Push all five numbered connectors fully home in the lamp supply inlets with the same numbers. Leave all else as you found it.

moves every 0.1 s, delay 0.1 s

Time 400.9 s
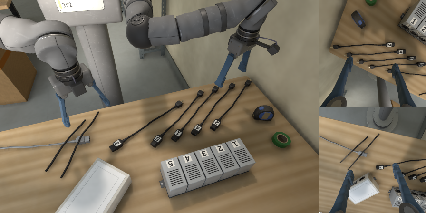C550 R443625347500600500579500562124e362546365 L570623388500600500421500439124e489577389

hold
L502499499501502499500
L504499498503504498497
L510497495508509496500
L516496492513515493495
L521493488517521490500
L523492485520525488500
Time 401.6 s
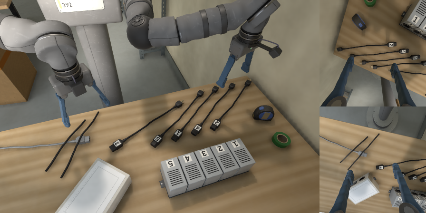C550 R443625347500600500579500561124e362546365 L573623387504600507416507446119e489577389

L524491482523527487500
L523491480524527486496
L522490479524527486500
L521490478524527486500
L520489477525527486500
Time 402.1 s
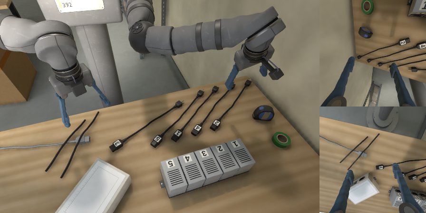C550 R443625347500600500579500561124e362546365 L582619380527591531407533485115e490583390

L519489476525527486495
L518489474526527486500
L517489473526526486500
L516489472526526485500
L514488471526526485496
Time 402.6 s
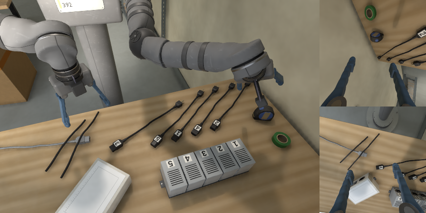C550 R443625347500600500579500561124e362546365 L589615370557569544418547533110e489590392

L512488469527525485500
L510488467527525486500
L508488465527524486500
L507488464527524485495
L505489463528524485500
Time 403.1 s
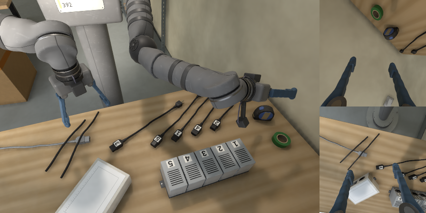C550 R443625347500600500579500561124e362546365 L594610358583539540446540574106e488598396

L503489461528524485500
L501489460528524485500
L500489459528523484496
L499489458529523484500e498522513
L499489458529522483497
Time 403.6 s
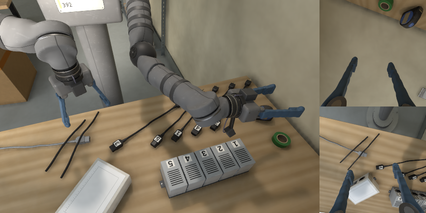C550 R443625347500600500579500561124e362546365 L596605342598508519480514597097e487606400

L497490457529522483500
L496491457529521483500
L495491457529521482500
L495491458528521482495
L494491458528520481500
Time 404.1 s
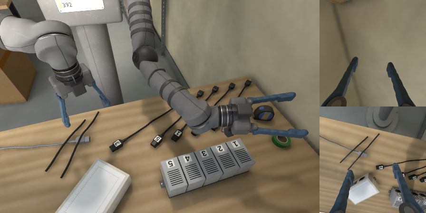C550 R443625347500600500579500561124e362546365 L595601325598483488508475597094e489614406

L492491458528520481500
L491493459529520480500
L489493460528520480496
L488494462528520479500
L487493464528519479497
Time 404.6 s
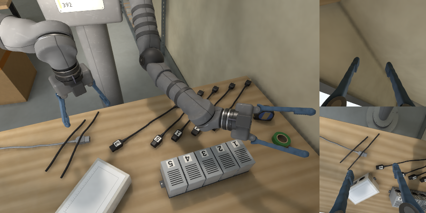C550 R443625347500600500579500561124e362546365 L591598308583470453520437575085e495619411

L485495466528519478500
L483495469528519478500
L482497472528519478500
L480500476528519478495
L478503480527518478500
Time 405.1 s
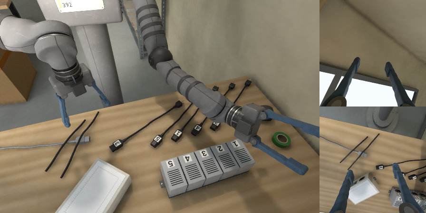C550 R443625347500600500579500561124e362546365 L585596295559473424511409540082e504622416

L475506485527518478497
L471510490527518478500
L468514495528519478500
L465518500528519478500
L463520505527519478495
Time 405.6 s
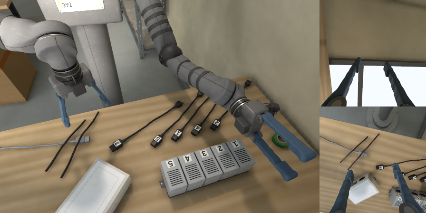C550 R443625347500600500579500561124e362546365 L574599289532492406486401503074e515622422

L460522509526520478500
L458523513526521478497
L456523516525522478500
L455523520525523478497
L455523523524524478500
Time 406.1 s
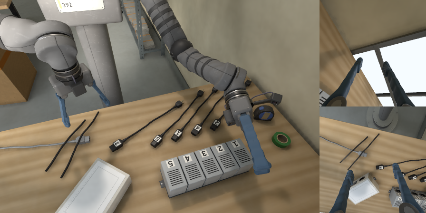C550 R443625347500600500579500561124e362546365 L559608292508522403454414477066e528621430

L455523526523524478497
L455523529522525478500
L455523531522526479500
L456523534522527479500
L457523535521528480495
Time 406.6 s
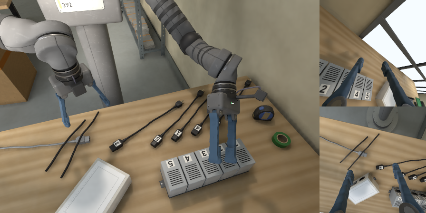C550 R443625347500600500579500561124e362546365 L541618302490551415423442474060e537615435

L458522537520529480500
L459522538520529480497
L460521539519530481500
L461522540519530481500
L462522540519531482500
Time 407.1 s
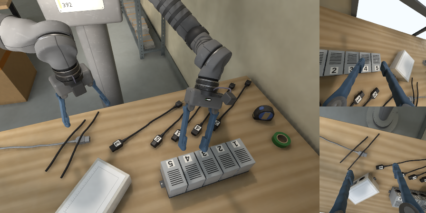C550 R443625347500600500579500561124e362546365 L524628317481576438404472496052e543609435

L463521540518531482495
L465521540518532483500
L467520541517532483497
L468520541517532484500
L470519540517532484500
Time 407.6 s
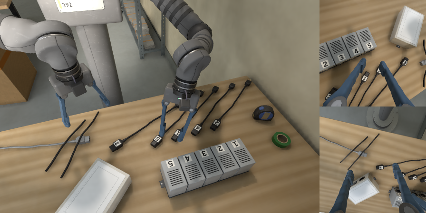C550 R443625347500600500579500561124e362546365 L510637333483593467406494533044e544604430

L476526533514527487500e490500487
L483536522510519492500e487512494
L490540512506511496500
L496535505
L498524502
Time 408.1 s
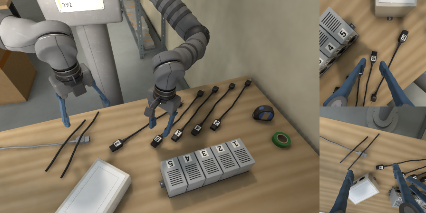C550 R443625347500600500579500561124e362546365 L501649345491599488421500562044e540605427

hold
hold
hold
hold
L500505500
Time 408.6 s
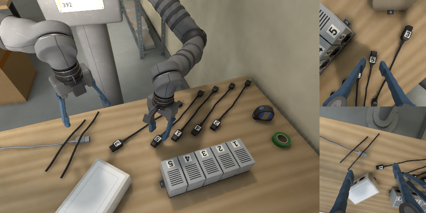C550 R443625347500600500579500561124e362546365 L501655346491599489422500563044e538608428

L500512500
L500520501
L500525501
L500525501
L500521501
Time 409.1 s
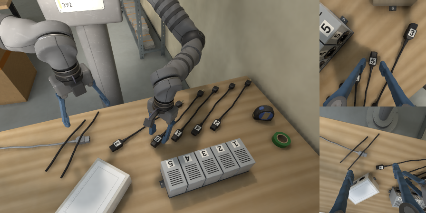C550 R443625347500600500579500561124e362546365 L501661346491599490422500563044e537610429

L500513500
L500507500
hold
L500501500500500500460
L500500500500500500460
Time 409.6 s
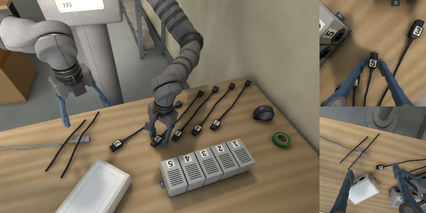C550 R443625347500600500579500561124e362546365 L501666346491599489422500563044e536613430

L500500500500500500460
hold
L500500500500500500472
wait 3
L500495500500498500500
L500489500500496500500
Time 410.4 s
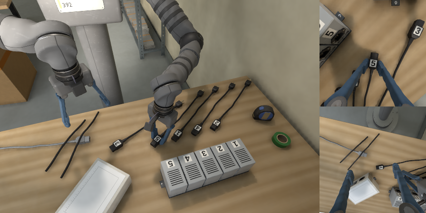C550 R443625347500600500579500561124e362546365 L501666346491599489422500563025e536613430

L501479499500492500500
L501473497500487500500e504490494
L502475493500483500500
L502482490500479500500
L503489487500477500500
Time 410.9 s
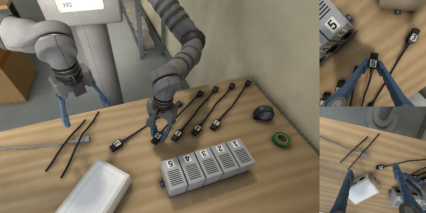C550 R443625347500600500579500561124e362546365 L501658345493599488415500553025e538610429

L503494486500476500500
L504497485500476500500
L504500485500476500500
L504501485499476500500
L504501484499476500500
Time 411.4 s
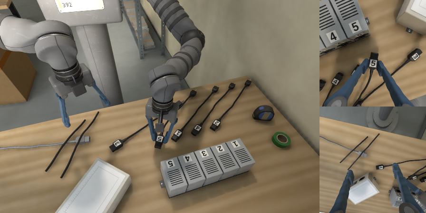C550 R443625347500600500579500561124e362546365 L502656340497599487403500523025e536607424

L504502484499476500500
L504503484500476500500
L504504485500476500500
L503505485500477500500
L504507487500481499500
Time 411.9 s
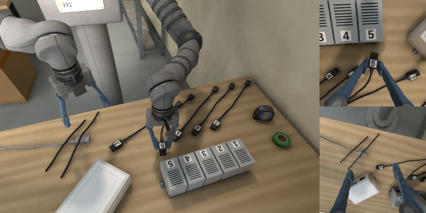C550 R443625347500600500579500561124e362546365 L504656334501599486400500493025e532606420

L503508489500486499500
L503506491
L502503493499496500500
hold
L501500498
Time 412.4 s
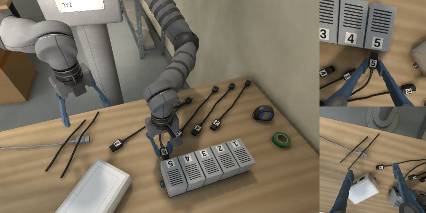C550 R443625347500600500579500561124e362546365 L505659329504599487404500471025e528606416

hold
hold
L500500500
hold
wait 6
L501500497501499501500
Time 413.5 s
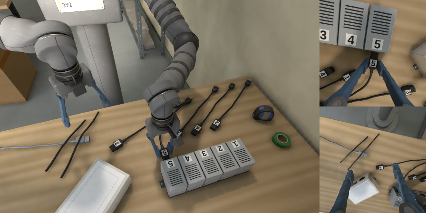C550 R443625347500600500579500561124e362546365 L505659328504599486404500471025e528606416

L502500495
L503499492
L503500491
L503499490
L503500490
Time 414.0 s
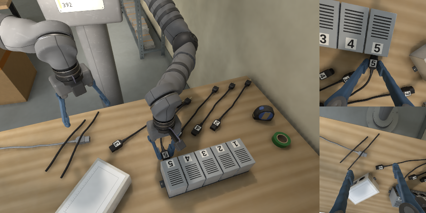C550 R443625347500600500579500561124e362546365 L506659326503599487404499470025e527605414

L503500489
L504500488
L504500488
L504500487
L504500488
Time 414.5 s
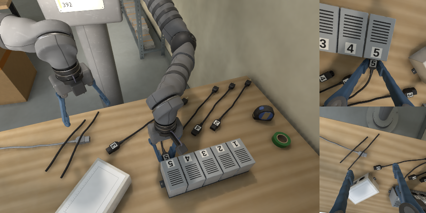C550 R443624347500600500579500562124e362546365 L507659324503599488405499470025e525603412

hold
L502500495
L501500497
L500500500
L499499502
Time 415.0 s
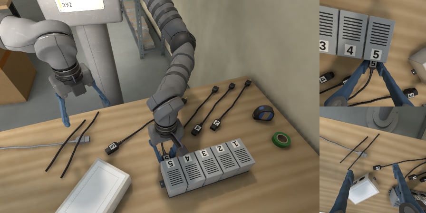C550 R443625347500600500579500561124e362546365 L507659323503599488404499471025e525603411

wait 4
L500500500
hold
hold
hold
L500500501500500500519
hold
hold
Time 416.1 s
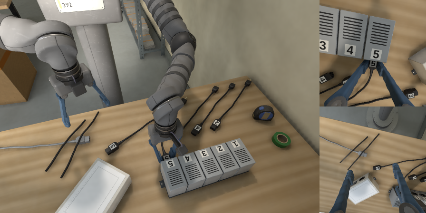C550 R443625347500600500579500562124e362546365 L507659323503599487404499471025e525603412

hold
hold
hold
L500498500
L499493502500501500500
L500485504500503500500
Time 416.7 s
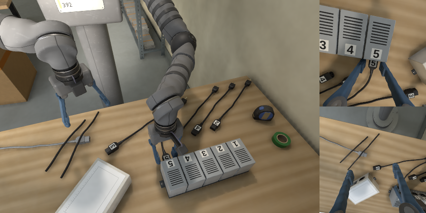C550 R443625347500600500579500561124e362546365 L507659323503599487404499470045e525603412

L502474508500507500500
L507469512500512500500
L514473518500517500500
L522483524500521500500
L527492528500523500500
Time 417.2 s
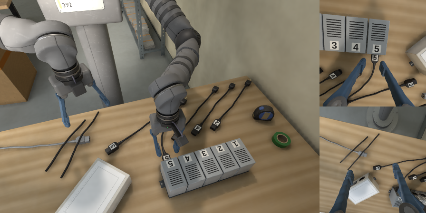C550 R443625347500600500579500561124e362546365 L509650327502599486402500481045e530601414

L530496530500523500500
L531499531501523500500
L531499530501523500500
L531500530501524500500
L531500530501524500500
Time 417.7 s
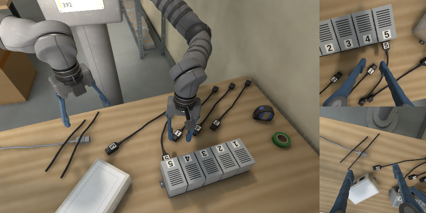C550 R443625347500600500579500561124e362546365 L521648338498599486401500513045e542601426

L531500531501524500500
L531500531500524500500e519500531
L531500531500523500500
L530503530500522500500
L528510526501520500500
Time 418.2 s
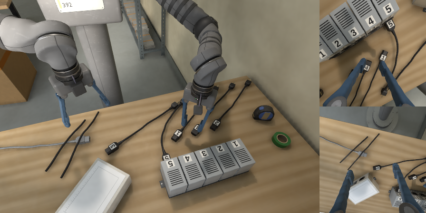C550 R443625347500600500579500561124e362546365 L533648351494599488411500545045e551601439

L522516521501516500500
L514519513500510500500
L507517507500505500500
L502512503
hold
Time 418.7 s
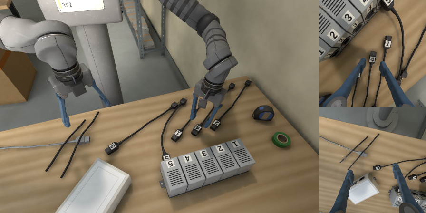C550 R443625347500600500579500561124e362546365 L541653358491599489422500562045e554602447

hold
hold
hold
L501506500
L501512500
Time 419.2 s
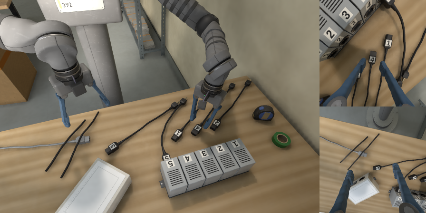C550 R443625347500600500579500561124e362546365 L541655358491599490422500563045e554603447

L501520500
L501524500
L501524499
L501521500e493512502
L500514500499500499500
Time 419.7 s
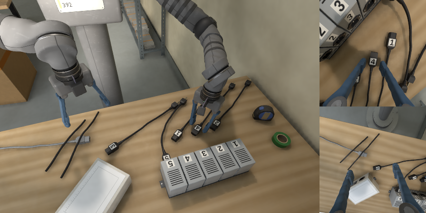C550 R443625347500600500579500561124e362546365 L542663358491599490422499563045e552606448

L500507500
hold
L500501500500500500460
L500500500500500500460
L500500500500500500460
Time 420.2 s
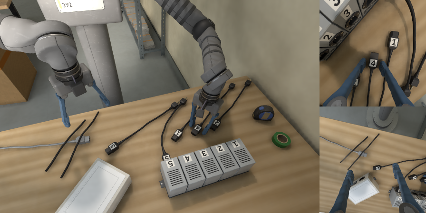C550 R443625347500600500579500561124e362546365 L542666358492599489422500563045e551608449

L500500500500500500460
hold
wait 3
R504497501501500498500 L500493500
R509493502503500495500 L500485500499501501500
R517485504507501491500 L499469500498502502500
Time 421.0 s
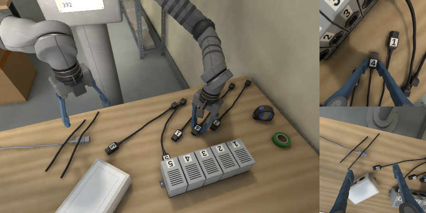C550 R443625347500600500579500562124e362546365 L542665358492599489422500563025e551608448

R526477506511501486500 L498454501497503503500
R537468509515501480500 L496438504496504505500
R546461511518501475492 L493427507494505506500
R552457512520502472500 L491420510494506507500e521467511
R554457512522502470475 L489417512493506508500e520466511
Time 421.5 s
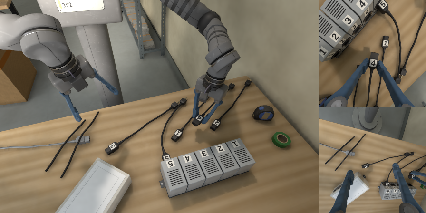C550 R454615350521597515577474559124e361549365 L541647359487598485425501566025e557600451

R556460511522502469500 L487417513493507508500e518465509
R556464509523502469460 L484418513493508508500e516465508
R557469507522502468466e519550502 L475424513494509508500e512468503
R557474506522502468462e528562507 L464433512494511508500
R557479505522502469500e536570513 L455449511495512507500
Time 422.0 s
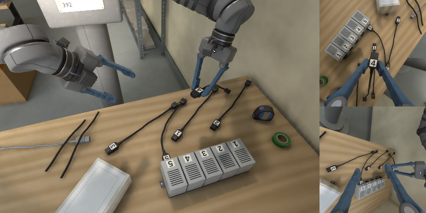C550 R476599354557572540558430542072e365562365 L535614364476594476431501573025e564587455

R556483506521502471481e544568519 L450465509497512505500
R553491510517502477500e546559522 L457479507498510504500
R549498514513502483500e542545522 L468488505499508503500
R539503516508502490500 L482493503
R528505514
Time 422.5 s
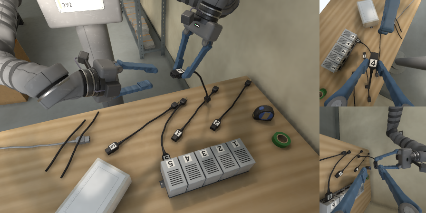C550 R498593357577535553529406520037e382585371 L518600368467591476442500582025e564582451

R516504509
L499500500
hold
hold
hold
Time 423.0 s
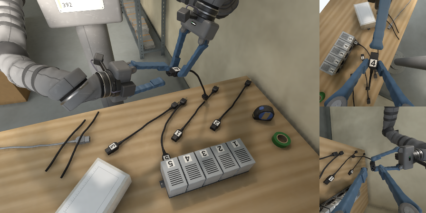C550 R505594361579530554525404516037e387589374 L516599368465591476444500583025e564582451

hold
hold
hold
hold
hold
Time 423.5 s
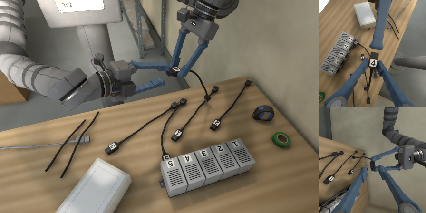C550 R505594361579530553525404516037e387589374 L516599368465591476444500583025e564582451

hold
R503501502
R506502504
R511504507
R513505509
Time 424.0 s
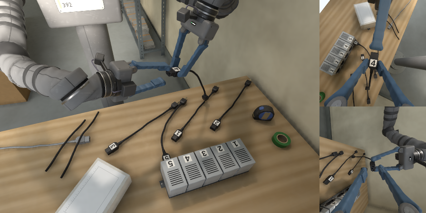C550 R506595361579530553525404516037e388589374 L516599368465591476444500583025e564582451

R514506509
R512505508
R508503505
hold
hold
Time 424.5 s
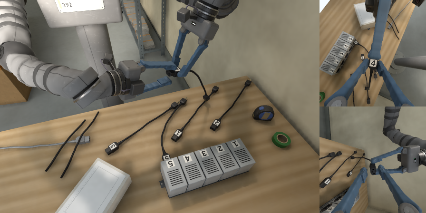C550 R511597364579530554525404516037e391590376 L516599368465591476444500583025e564582451

R500500501500500500464
hold
hold
hold
R500501500
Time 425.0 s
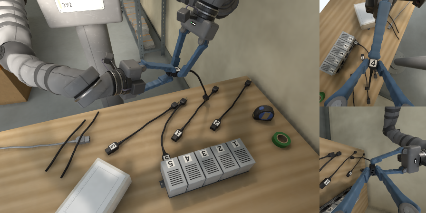C550 R511597364579530553525404516015e391590376 L516599368465591476444500583025e564582451

hold
hold
L500499500
hold
hold
L500499500500500500523
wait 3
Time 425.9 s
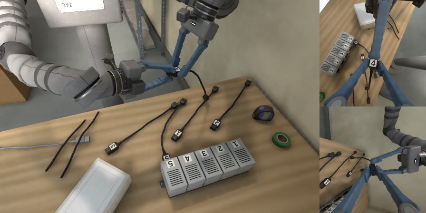C550 R511597364579530554525404516015e391590376 L516599368465591477444500583027e564582450

hold
hold
R500499500491497493500
R500499500475490482500
R500499500459485471500
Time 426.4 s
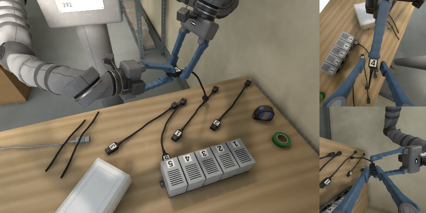C550 R511597364579530553524405518015e391591376 L516599368465591477444500583049e564582450

R500500500450481465500
R500500500446480463500
R500500500445480462500
R501500500445480462500
R500500500445480462500
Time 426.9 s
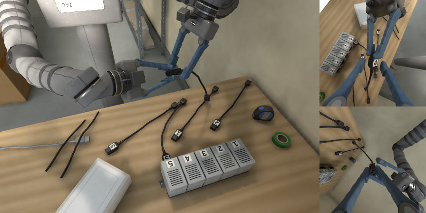C550 R511597364579529554474436573015e395595379 L516599368465591477444500583049e564582450

R500500500444479462500
R500500500444479462500
R500500500444479462500e508506507
R500500500444480462500
R500500500445480462500
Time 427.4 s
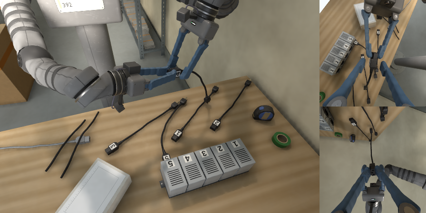C550 R511597365579530554439524576015e399598383 L516599368465591477444500583049e564582450

R500500500445479461500
R501500500444479462500e507503506
R500500500444479462500e503502503
R500500500453483468500e501502502
R500500500470489479500
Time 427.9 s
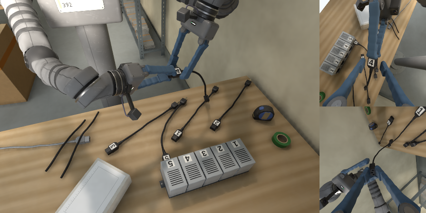C550 R511597364579530554458590512015e402600385 L516599368465591477444500583049e564582450

hold
hold
L500500500500500500460
L500500500500500500460
L500500500500500500460
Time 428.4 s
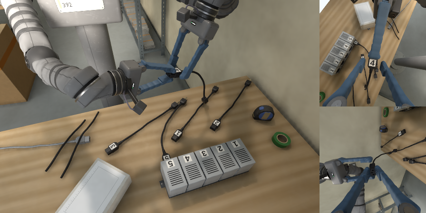C550 R511597364579530553475595484015e402600386 L516599368465591477444500583049e564582450

L500500500500500500460
L499500500500500500472
hold
hold
hold
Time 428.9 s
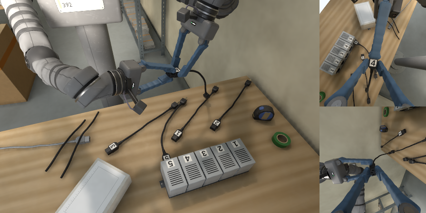C550 R511597365579530554475595484015e402600386 L516599368465591476444500583025e564582450

hold
hold
R501500500500500500521
hold
hold
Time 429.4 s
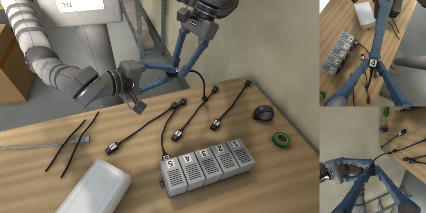C550 R511597364579530554475595483015e402600386 L516599368465591476444500583025e564582450

hold
R500500500
hold
hold
R497499498
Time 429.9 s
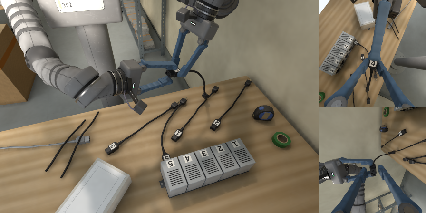C550 R511597365579530554475596483036e402600386 L516599368465591476444500583025e564582450

R493497495
R484493489
R473489483
R463481485499501501500 L500500499500498500500
R458471493499501503500 L500500496501495499500
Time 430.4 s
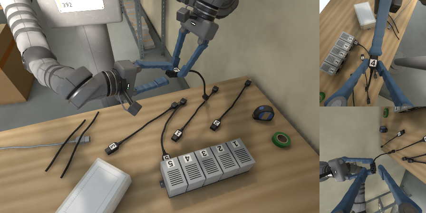C550 R507595362579530553475595483036e400600384 L516599368465591476444500583025e564582450

R458462507497501506500 L499500490502489499500
R461456519496502508500 L498501484504482499500
R463454527496502509500 L497501478505474499500
R465453531496502509500 L497501475506469499500
R465453532496501509500 L497501472507466498500
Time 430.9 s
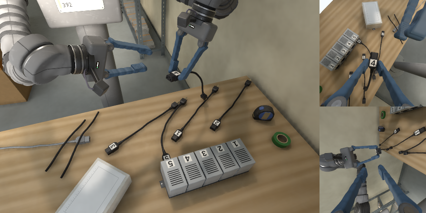C550 R491580364578538549468593481036e386599378 L515599363470592474430498572025e563581447

R465452532496501509500 L498501472507464498500
R467454531496501509500 L497501472507464498500e488487468
R470458528497501508500 L498501473507463498500e486486468
R476466523497501507500 L497501473507464498500e485485467
R482475517 L497501473507464498500e484482467
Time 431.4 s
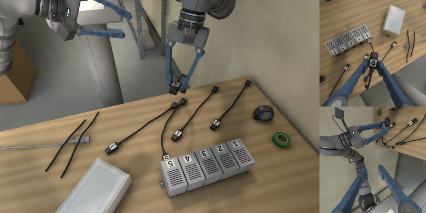C550 R478562376574550544456587476036e374588370 L514600352485595473405494530025e559576435

R488484511499500503500 L497501473507464498500e482480467
L498501473507464498500e480479467
L498503474507464498500
L497507474507465498500
L498518476506469498500
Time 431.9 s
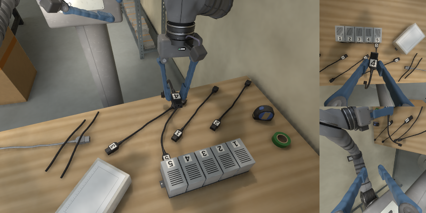C550 R473555381572554543452584475036e370581368 L513601342500598480402496480025e552568422

L499532479505474498500
L501550485503483499500
L503565492502492500500e492537498
L505574498501500500500e497547507
L508577501500506500500
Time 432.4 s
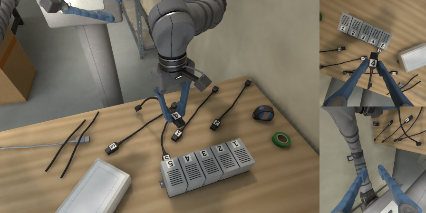C550 R473555381572554543452584475036e370581368 L513615334507599488414500449025e544570414

L512576503499510500500
L515573504499513500500
L516567504499514500500
L514561503499514500500
L510550501499511500500
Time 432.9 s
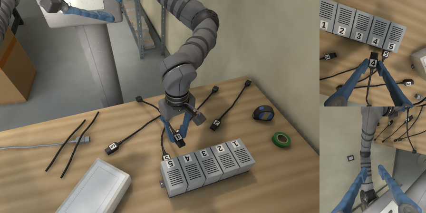C550 R473555381572554543452584475036e370581368 L517644334506599488408500460025e544588419

L506537498499508500500
L503523496
L502512495
L502505495
L501502497500501500500
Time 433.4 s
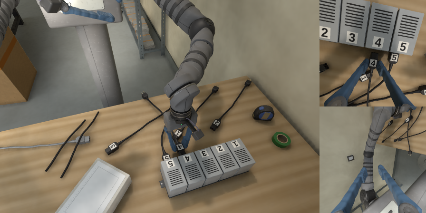C550 R473555381572554543452584475036e370581368 L520659334504599487405500470025e543595422

L500500498
hold
hold
hold
L500499500501500500500
L500498500502500500500
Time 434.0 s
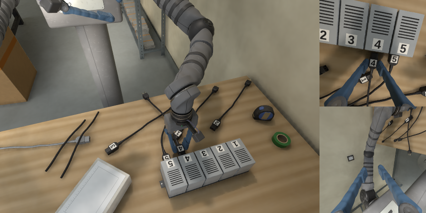C550 R473555381572554543452584475036e370581368 L520659333504599487404500471025e542595421

L500497500503501500500
L500497500503501500500
L501498497
L501499495
L503500492
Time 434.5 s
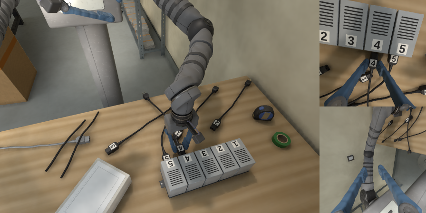C550 R473555381572554543452584475036e370581368 L520658333504599490404501472025e541594420

L503500491
L503500490
L503499490
L503499489
L504500488
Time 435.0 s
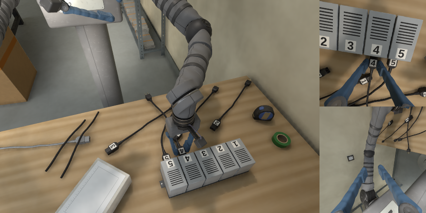C550 R473555381572554543452584475036e370581368 L521658330504599491404501472025e539594417

L504500488
L504500487
hold
R501501499
L502500495
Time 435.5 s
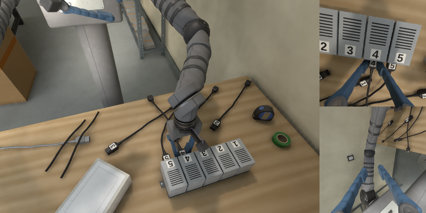C550 R473555381572554543452584475036e370581368 L522658328504600491404501472025e536593415

L501500497
L500500500
R500500499 L499499502
L499499503
hold
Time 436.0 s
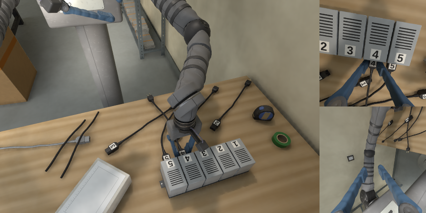C550 R473555381572554543452584475036e370581368 L522659327504599491404501472025e537593415

hold
hold
L500500500
hold
hold
hold
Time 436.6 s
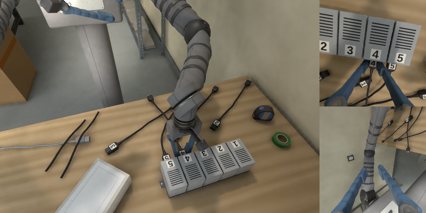C550 R473555381572554543452584475036e370581368 L522659327504599490404501472025e537593416

L500500501500500500519
hold
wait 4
L500499500
L500495501500501500500
L499488503500503500500
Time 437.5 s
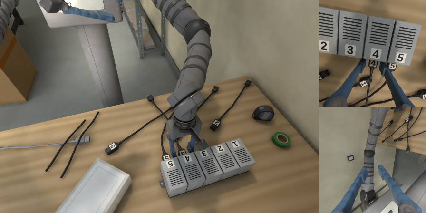C550 R473555381572554543452584475036e370581368 L522659328504599490404501472045e537593416

L499479507500507500500
L499472512500512500500
L500473517500517500500
L502480522500521500500
L502489525500523501500
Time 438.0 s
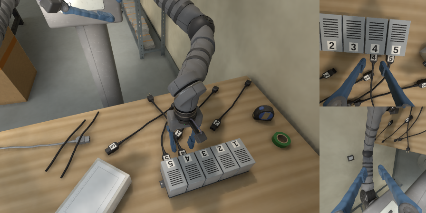C550 R473555381572554543452584475036e370581368 L521651331503599489402501483045e542591418

L503495527500525501500
L503498528500525501500
L504499528499525501500
L504500528499525501500
L504500528500525501500
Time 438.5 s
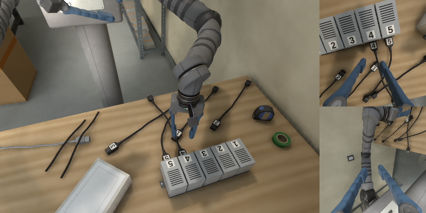C550 R473555381572554543452584475036e370581368 L523648341499599488401501516045e550591428

L503501527500525500500
L503501527500525500500
L503507527500524500500
L504512525500522501500
L502518519500517501500
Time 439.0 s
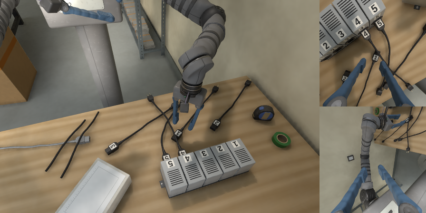C550 R473555381572554543452584475036e370581368 L524648351495599488411501546045e556591439

L501519511
L501515504
L500509501
hold
hold
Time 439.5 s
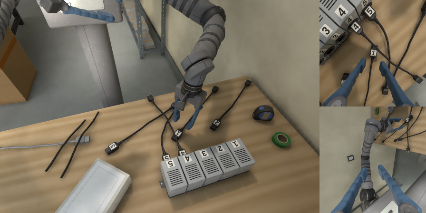C550 R473555381572554543452584475036e370581368 L525654357492599489421500561045e557593443

hold
L501504500
L501510500
L501519500
L500525498
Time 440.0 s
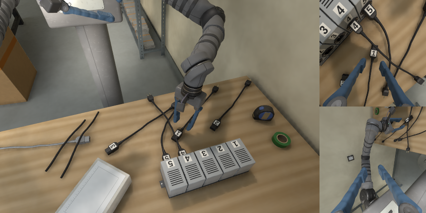C550 R473555381572554543452584475036e370581368 L525656357492599489421500561045e557594443

L496525494
L492520488
L489514487
L491509488
L494504492
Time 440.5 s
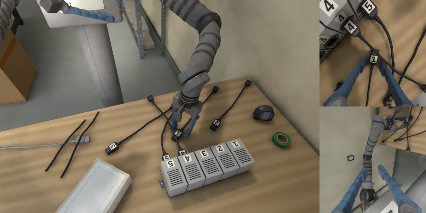C550 R473555381572554543452584475036e370581368 L523664354492599489421500561045e554598441

L497502495
hold
L499500499500500500460
L500500500500500500460
L500500500500500500460
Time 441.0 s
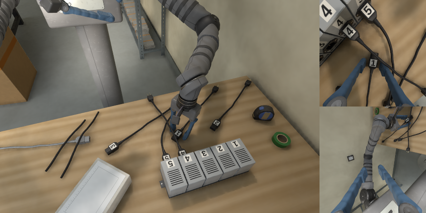C550 R473555381572554543452584475036e370581368 L521665352492599489421500561045e552599439

L500500500500500500460
hold
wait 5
L503496504
L507491508500499500500
L513479510500497500500
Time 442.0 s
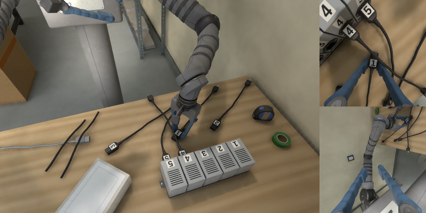C550 R473555381572554543452584475036e370581368 L522665353492599489421500561025e552599439

L516467510500493500500
L517461504500488500500
L515462498500482500500
L511469492501479500500
L509475489501476500500
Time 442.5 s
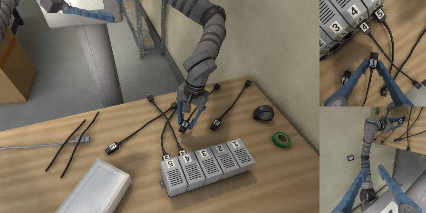C550 R473555381572554543452584475036e370581368 L527652355493599487413501549025e557593442

L507481488500476500500
L505485487500476500500
L504487487500476500500
L504488487500475500500
L504489487500475500500
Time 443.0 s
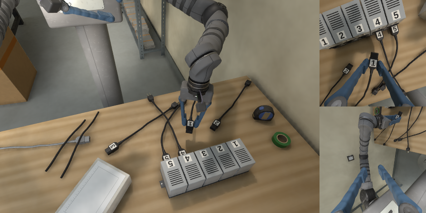C550 R473555381572554543452584475036e370581368 L530645350498599487402500518025e557588438

L505489487500475499500
L507490488500476500500e495497489
L511492489500476500500
L518495491500476500500
L526498493500477499500
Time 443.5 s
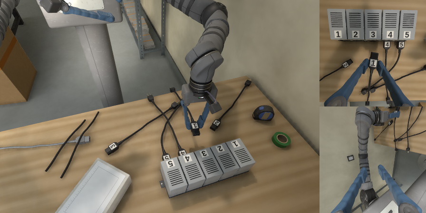C550 R473555381572554543452584475036e370581368 L533641345502599487401500484025e555586434

L539506499499484499500
L551514506
L559521513500499500500
L560524515500503500500
L550530512
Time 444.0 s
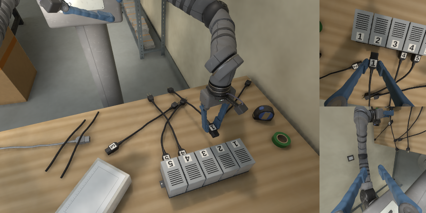C550 R473555381572554543452584475036e370581368 L550645346505599487405500468025e557586436

L536535507499503499500
L522533501
L512527497
L506516495
L503509494500500500500
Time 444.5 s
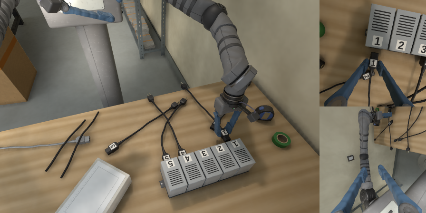C550 R473555381572554543452584475036e370581368 L563657347505599487404500471025e557590440

hold
hold
hold
hold
L501500497
L501500494500500501500
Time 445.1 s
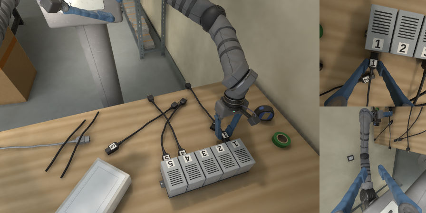C550 R473555381572554543452584475036e370581368 L563659346504599487404500471025e556591438

L502500491
L502500490
L503500490
L504500489500500500500
L503500489
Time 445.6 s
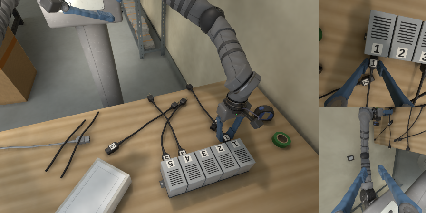C550 R473555381572554543452584475036e370581368 L564659343503599487404499471025e554591435

L504500487
L504500488
L504500487
hold
hold
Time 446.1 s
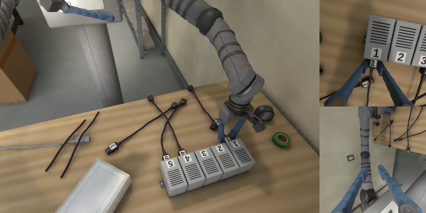C550 R473555381572554543452584475036e370581368 L565659341503599488404499471025e552591431

L502500494
L501500497
L500500499
L499500502
hold
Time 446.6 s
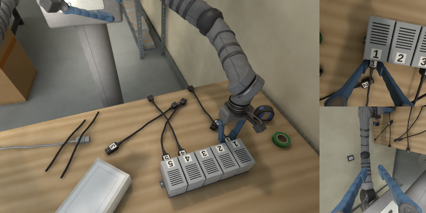C550 R473555381572554543452584475036e370581368 L565659341503599488404500471025e552591431

hold
hold
hold
L500500500
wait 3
L500500501500500500519
hold
hold
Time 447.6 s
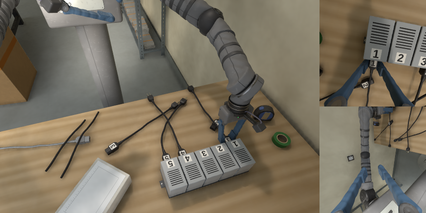C550 R473555381572554543452584475036e370581368 L565659341503599487404500471025e552591432

hold
hold
L500496501500501500500
L499490502500502500500
L499480505500506500500
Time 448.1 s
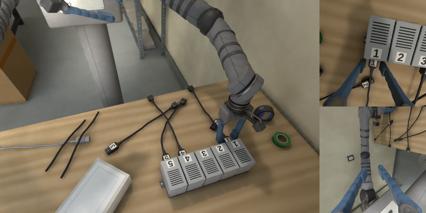C550 R473555381572554543452584475036e370581368 L565659341503599487404500471045e553591432

L499472508500510500500
L499472513499515500500
L499478517499519500500
L500487521500522500500
L501493522500523500500
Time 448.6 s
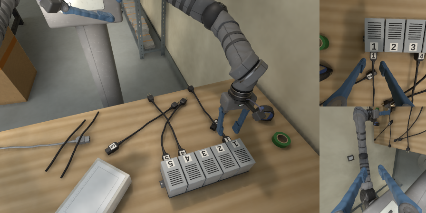C550 R473555381572554543452584475036e370581368 L564649345502599486401500488045e557587437

L500497523500524500500
L500499523500524500500
L501499523500524500500
L501500523500523501500
L501500522500523501500
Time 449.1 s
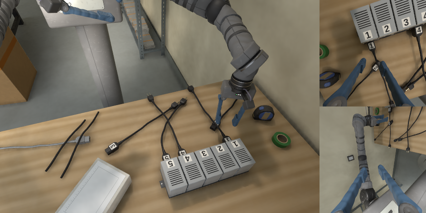C550 R473555381572554543452584475036e370581368 L565648354497599485402500522045e561586446

L501500523500523500500
L500500522499524500500
L500502523499524500500
L500507522500522500500
L501514520500520500500
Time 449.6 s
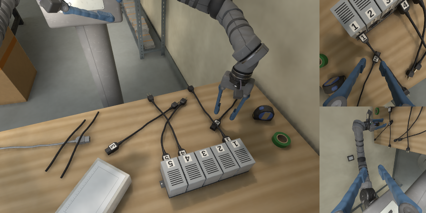C550 R473555381572554543452584475036e370581368 L565648364493599486414501552045e565585455

L501517515500514500500
L500518508
L500514504500504500500
hold
hold
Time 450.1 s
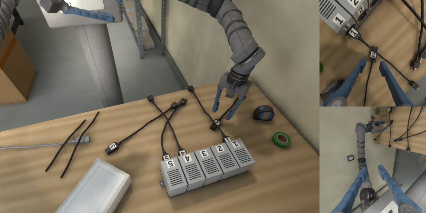C550 R473555381572554543452584475036e370581368 L565654368491599487424501565045e566586460

hold
L500501500
hold
L500502500
L500505500
L500511500501499500500
L501519500
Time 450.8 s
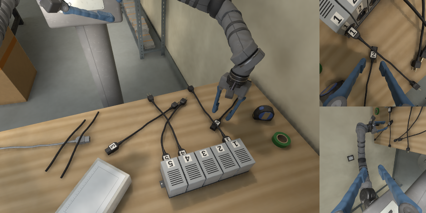C550 R473555381572554543452584475036e370581368 L565655368491599487424501565045e565587460

L499524498502499500500
L496524494
L493520491
L491514489
L492508491500500499500
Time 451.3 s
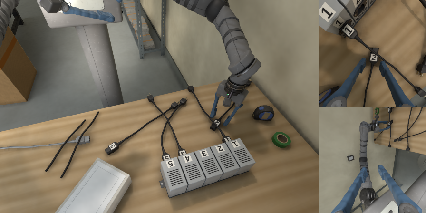C550 R473555381572554543452584475036e370581368 L564663367490599489423499564045e563591457

hold
L498502497
hold
L500500499500500500460
L500500499500500500460
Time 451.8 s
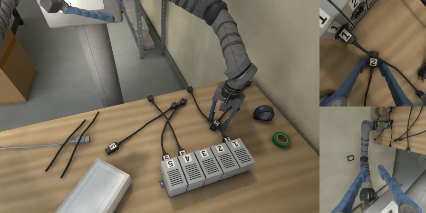C550 R473555381572554543452584475036e370581368 L562666365491599490423500564045e562592454

L500500500500500500460
hold
L500500500500500500460
L500500500500500500490
L500500500500500500490
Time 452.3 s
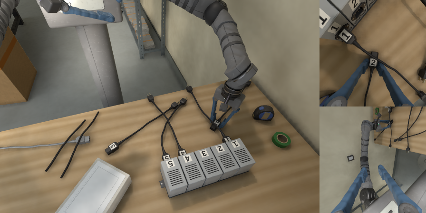C550 R473555381572554543452584475036e370581368 L562666364491599490424500564026e562592454

L500500500500500500490
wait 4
L502496503
L505490506500499500500
L506477506500496500500
L504466503500492500500
L499462496500487500500
L492464488500482501500
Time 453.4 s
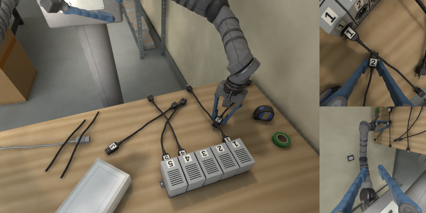C550 R473555381572554543452584475036e370581368 L564660366492599489421500562025e564589456

L488473482500478501500
L485485480500477500500
L484493478500476500500
L484496478500476500500
L484499478500476500500
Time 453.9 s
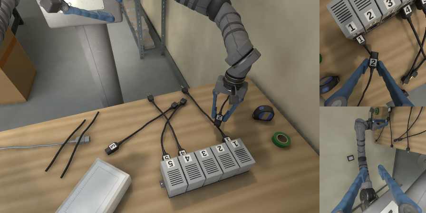C550 R473555381572554543452584475036e370581368 L559650360495599487407500537025e563587452

L484499478500476500500
L483500478500476500500
L484500478500476500500
L484502478500476500500
L485505479500476500500
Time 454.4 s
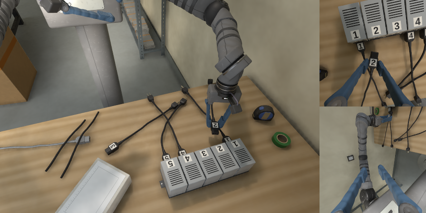C550 R473555381572554543452584475036e370581368 L553650351499599487400500504025e559588443

L487514481500478500500
L492522484499480499500
L495525488499485499500
L499522491
L501513493499495500500
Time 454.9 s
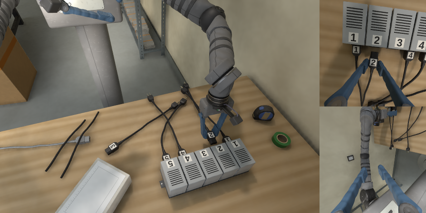C550 R473555381572554543452584475036e370581368 L548656344503599487403500475025e554591436

L502507494500498500500
hold
L501500497
hold
hold
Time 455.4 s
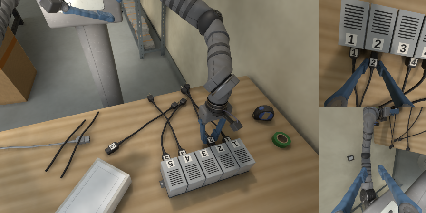C550 R473555381572554543452584475036e370581368 L549659342504599487404500471025e552593433

hold
hold
L500500498
L501500496500501499500
L502500493
L502500492
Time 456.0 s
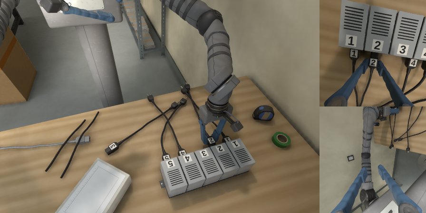C550 R473555381572554543452584475036e370581368 L549659341505599487404501471025e552593433

L502500491
L503500491500500500500
L503500489
L504500488
L504500489
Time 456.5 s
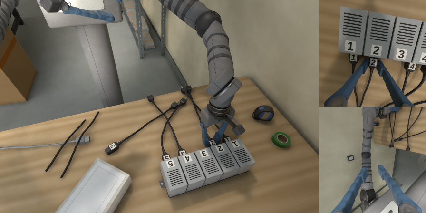C550 R473555381572554543452584475036e370581368 L550659338505599488404501472025e550592430

L504500488
L504500488
L503500490
L502500495
L501500497
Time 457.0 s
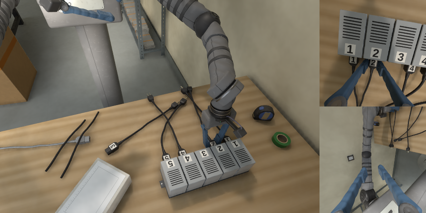C550 R473555381572554543452584475036e370581368 L550659337504599488404501472025e549592428

L500500500
L499500502
hold
hold
hold
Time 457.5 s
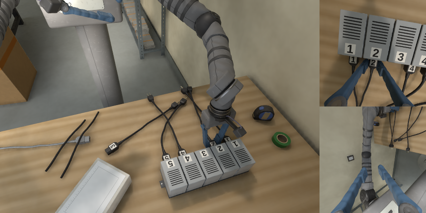C550 R473555381572554543452584475036e370581368 L550659337505599487404501471025e549592428

hold
L500500500500500500500
hold
hold
hold
L500500501500500500519
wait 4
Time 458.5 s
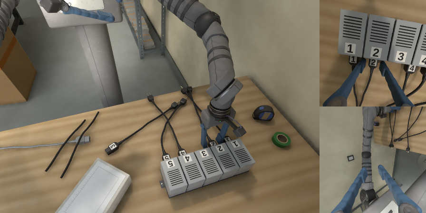C550 R473555381572554543452584475036e370581368 L550659337505599487404501471045e549592429

hold
L500498500
L499492502500502500500
L497484504500505500500
L491472505500509500500
L480468505500514500500
L461474503500518501500
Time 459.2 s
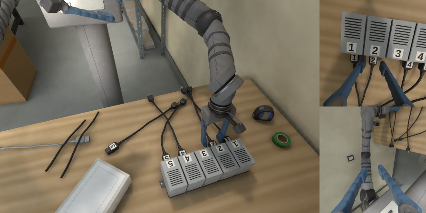C550 R473555381572554543452584475036e370581368 L549655338504599487403501476045e551591430

L445484501500522501500
L434493499501524501500
L430497499501524500500
L428499499501524500500
L427500499500525501500
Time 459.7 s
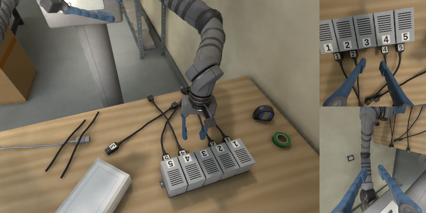C550 R473555381572554543452584475036e370581368 L529648338500599486400501504045e550590428

L427500499500525501500
L427500499500525501500
L427500499500525501500
L428500499500525501500
L427500499500525501500
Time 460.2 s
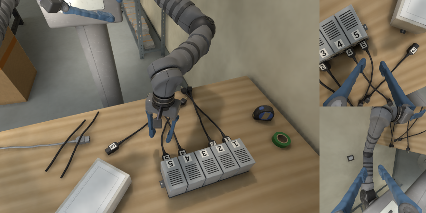C550 R473555381572554543452584475036e370581368 L500648338495599487408501538045e542593420

L427499499500525500500e465508474
L427499499500524500500e461508473
L431502499500523500500
L440509499500520501500
L453516500500515501500
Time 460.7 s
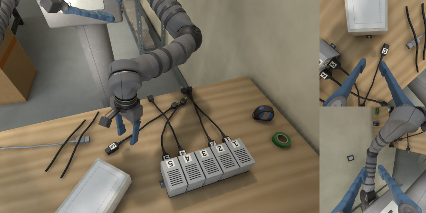C550 R473555381572554543452584475036e370581368 L471648338491599490426500567045e528596409

L471520500500509501500
L486518500
hold
L499506500
hold
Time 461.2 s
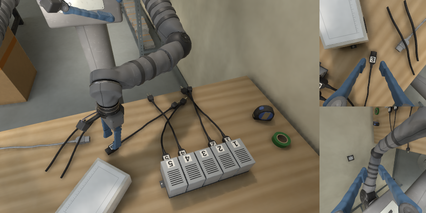C550 R473555381572554543452584475036e370581368 L458654338489599491436500576045e519600407

hold
hold
L501505500
L501512500
L501520501500500499500
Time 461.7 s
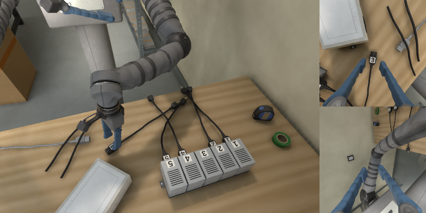C550 R473555381572554543452584475036e370581368 L459655338489599491435500576045e519601407

L501525501
L501525501500501499500
L501522501
hold
L500507501
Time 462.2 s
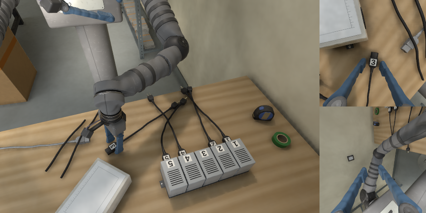C550 R473555381572554543452584475036e370581368 L459664338490599491436500577045e518605409

hold
L500501500500500500460
L500500500500500500460
L500500500500500500460
hold
L500500500500500500460
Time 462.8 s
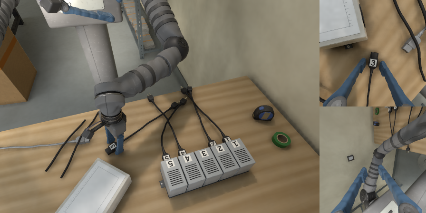C550 R473555381572554543452584475036e370581368 L459665338490599491436500577041e518606409

hold
hold
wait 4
L500494500500498500500
L500486499500496500500
L502472499500492500500
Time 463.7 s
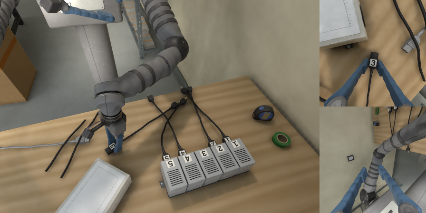C550 R473555381572554543452584475036e370581368 L459665338490599491435500576025e518606409

L505461499500488500500
L517457496500482500500
L530460493500478500500
L543469490501476500500e522481503
L552477489501475500500
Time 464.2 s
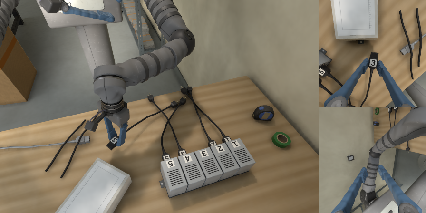C550 R473555381572554543452584475036e370581368 L465650337492599488421501561025e523598407

L556482488501475500500
L558483488500474500500
L559486490500474499500
L560490493500474499500
L563496499500475499500
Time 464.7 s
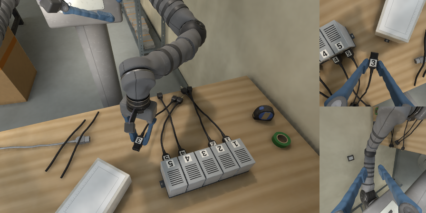C550 R473555381572554543452584475036e370581368 L487643332496599487404500529025e532592410

L566501504500475500500
L569508511500475500500
L569513515500475500500
L569515518500475500500
L567518519500476499500
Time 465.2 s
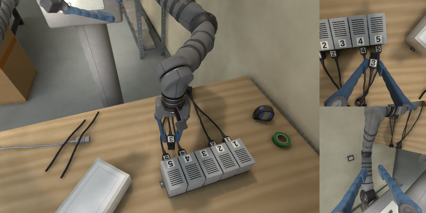C550 R473555381572554543452584475036e370581368 L514645335501599486400500495025e543589419

L557523515500480499500e517508526
L544530510500485500500
L527531503
L515528499
L507518495
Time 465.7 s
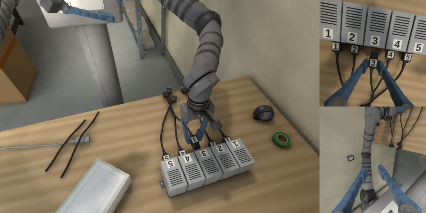C550 R473555381572554543452584475036e370581368 L533655339504599487404500472025e550592429

L503510494
hold
hold
hold
hold
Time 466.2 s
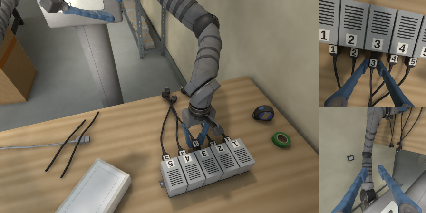C550 R473555381572554543452584475036e370581368 L534659337504599487404500471025e548594428

L500501500
L500502499499499500500
L501502497
L502501494
L503500492
L503500490
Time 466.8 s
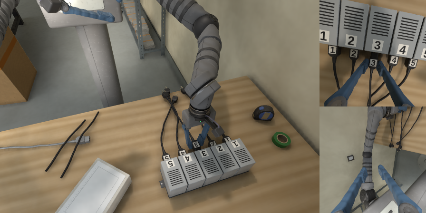C550 R473555381572554543452584475036e370581368 L535659336504599486404500471025e548594427

L503500490
L504501488500500500500
L504501488
L504501487
L504501488
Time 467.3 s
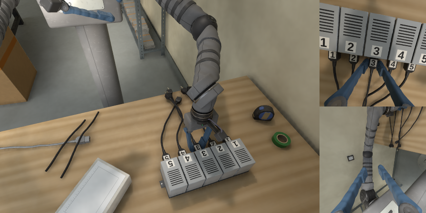C550 R473555381572554543452584475036e370581368 L536659333504599487404500471025e545594424

L504501486
hold
hold
L502501493
L501501496
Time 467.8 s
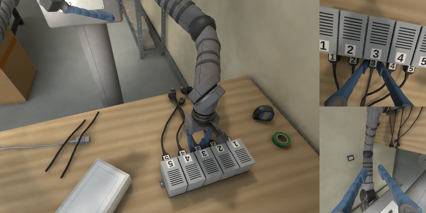C550 R473555381572554543452584475036e370581368 L536659332504599488404500471025e544594422

L500501499
L499501501
L499501501
hold
hold
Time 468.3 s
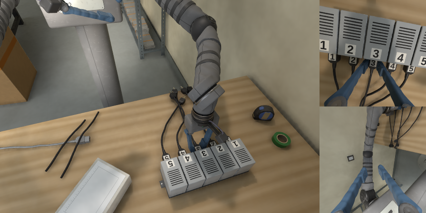C550 R473555381572554543452584475036e370581368 L536659332504599487404500471025e545594423

hold
hold
hold
hold
hold
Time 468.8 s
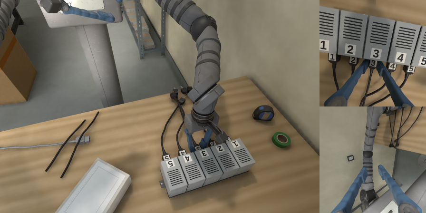C550 R473555381572554543452584475036e370581368 L536659332504599487404500471025e545594423

hold
hold
hold
hold
L499501501500500500519
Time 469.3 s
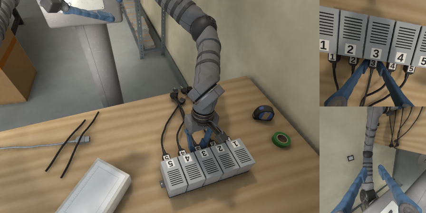C550 R473555381572554543452584475036e370581368 L536659332504599487404500471025e545594423

hold
hold
hold
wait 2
L500497501
L500492501499500500500
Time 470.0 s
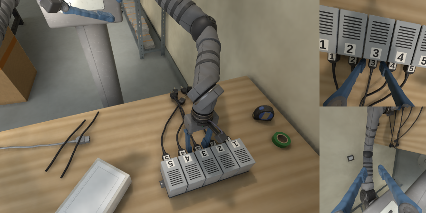C550 R473555381572554543452584475036e370581368 L536659332504599487404500471045e545594424

L499482503498500499508
L498468508496500499500
L496457516494500498540
L492452527493500498540
L489453535493500498540
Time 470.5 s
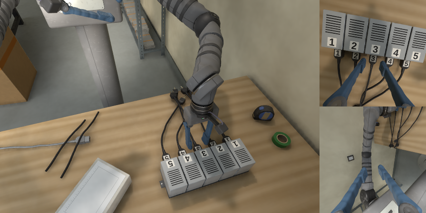C550 R473555381572554543452584475036e370581368 L535651334505598483404500471045e549591427

L488457539494500498540
L488463537495500499540
L490472530496500499540
L493482521
L496490512
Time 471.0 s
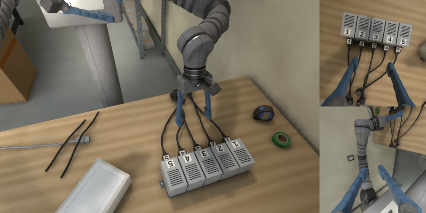C550 R473555381572554543452584475036e370581368 L531634348508596473404500471106e560584441

hold
hold
hold
hold
hold
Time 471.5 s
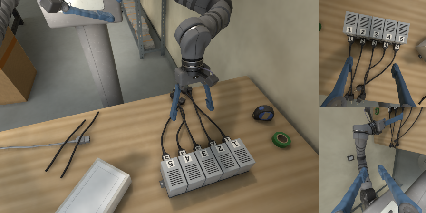C550 R473555381572554543452584475036e370581368 L530632351508596473404500471124e561583443

hold
hold
hold
hold
hold
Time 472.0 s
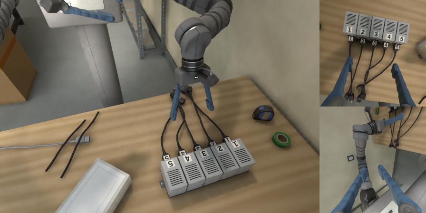C550 R473555381572554543452584475036e370581368 L530632351508596473404500471124e561583443

done
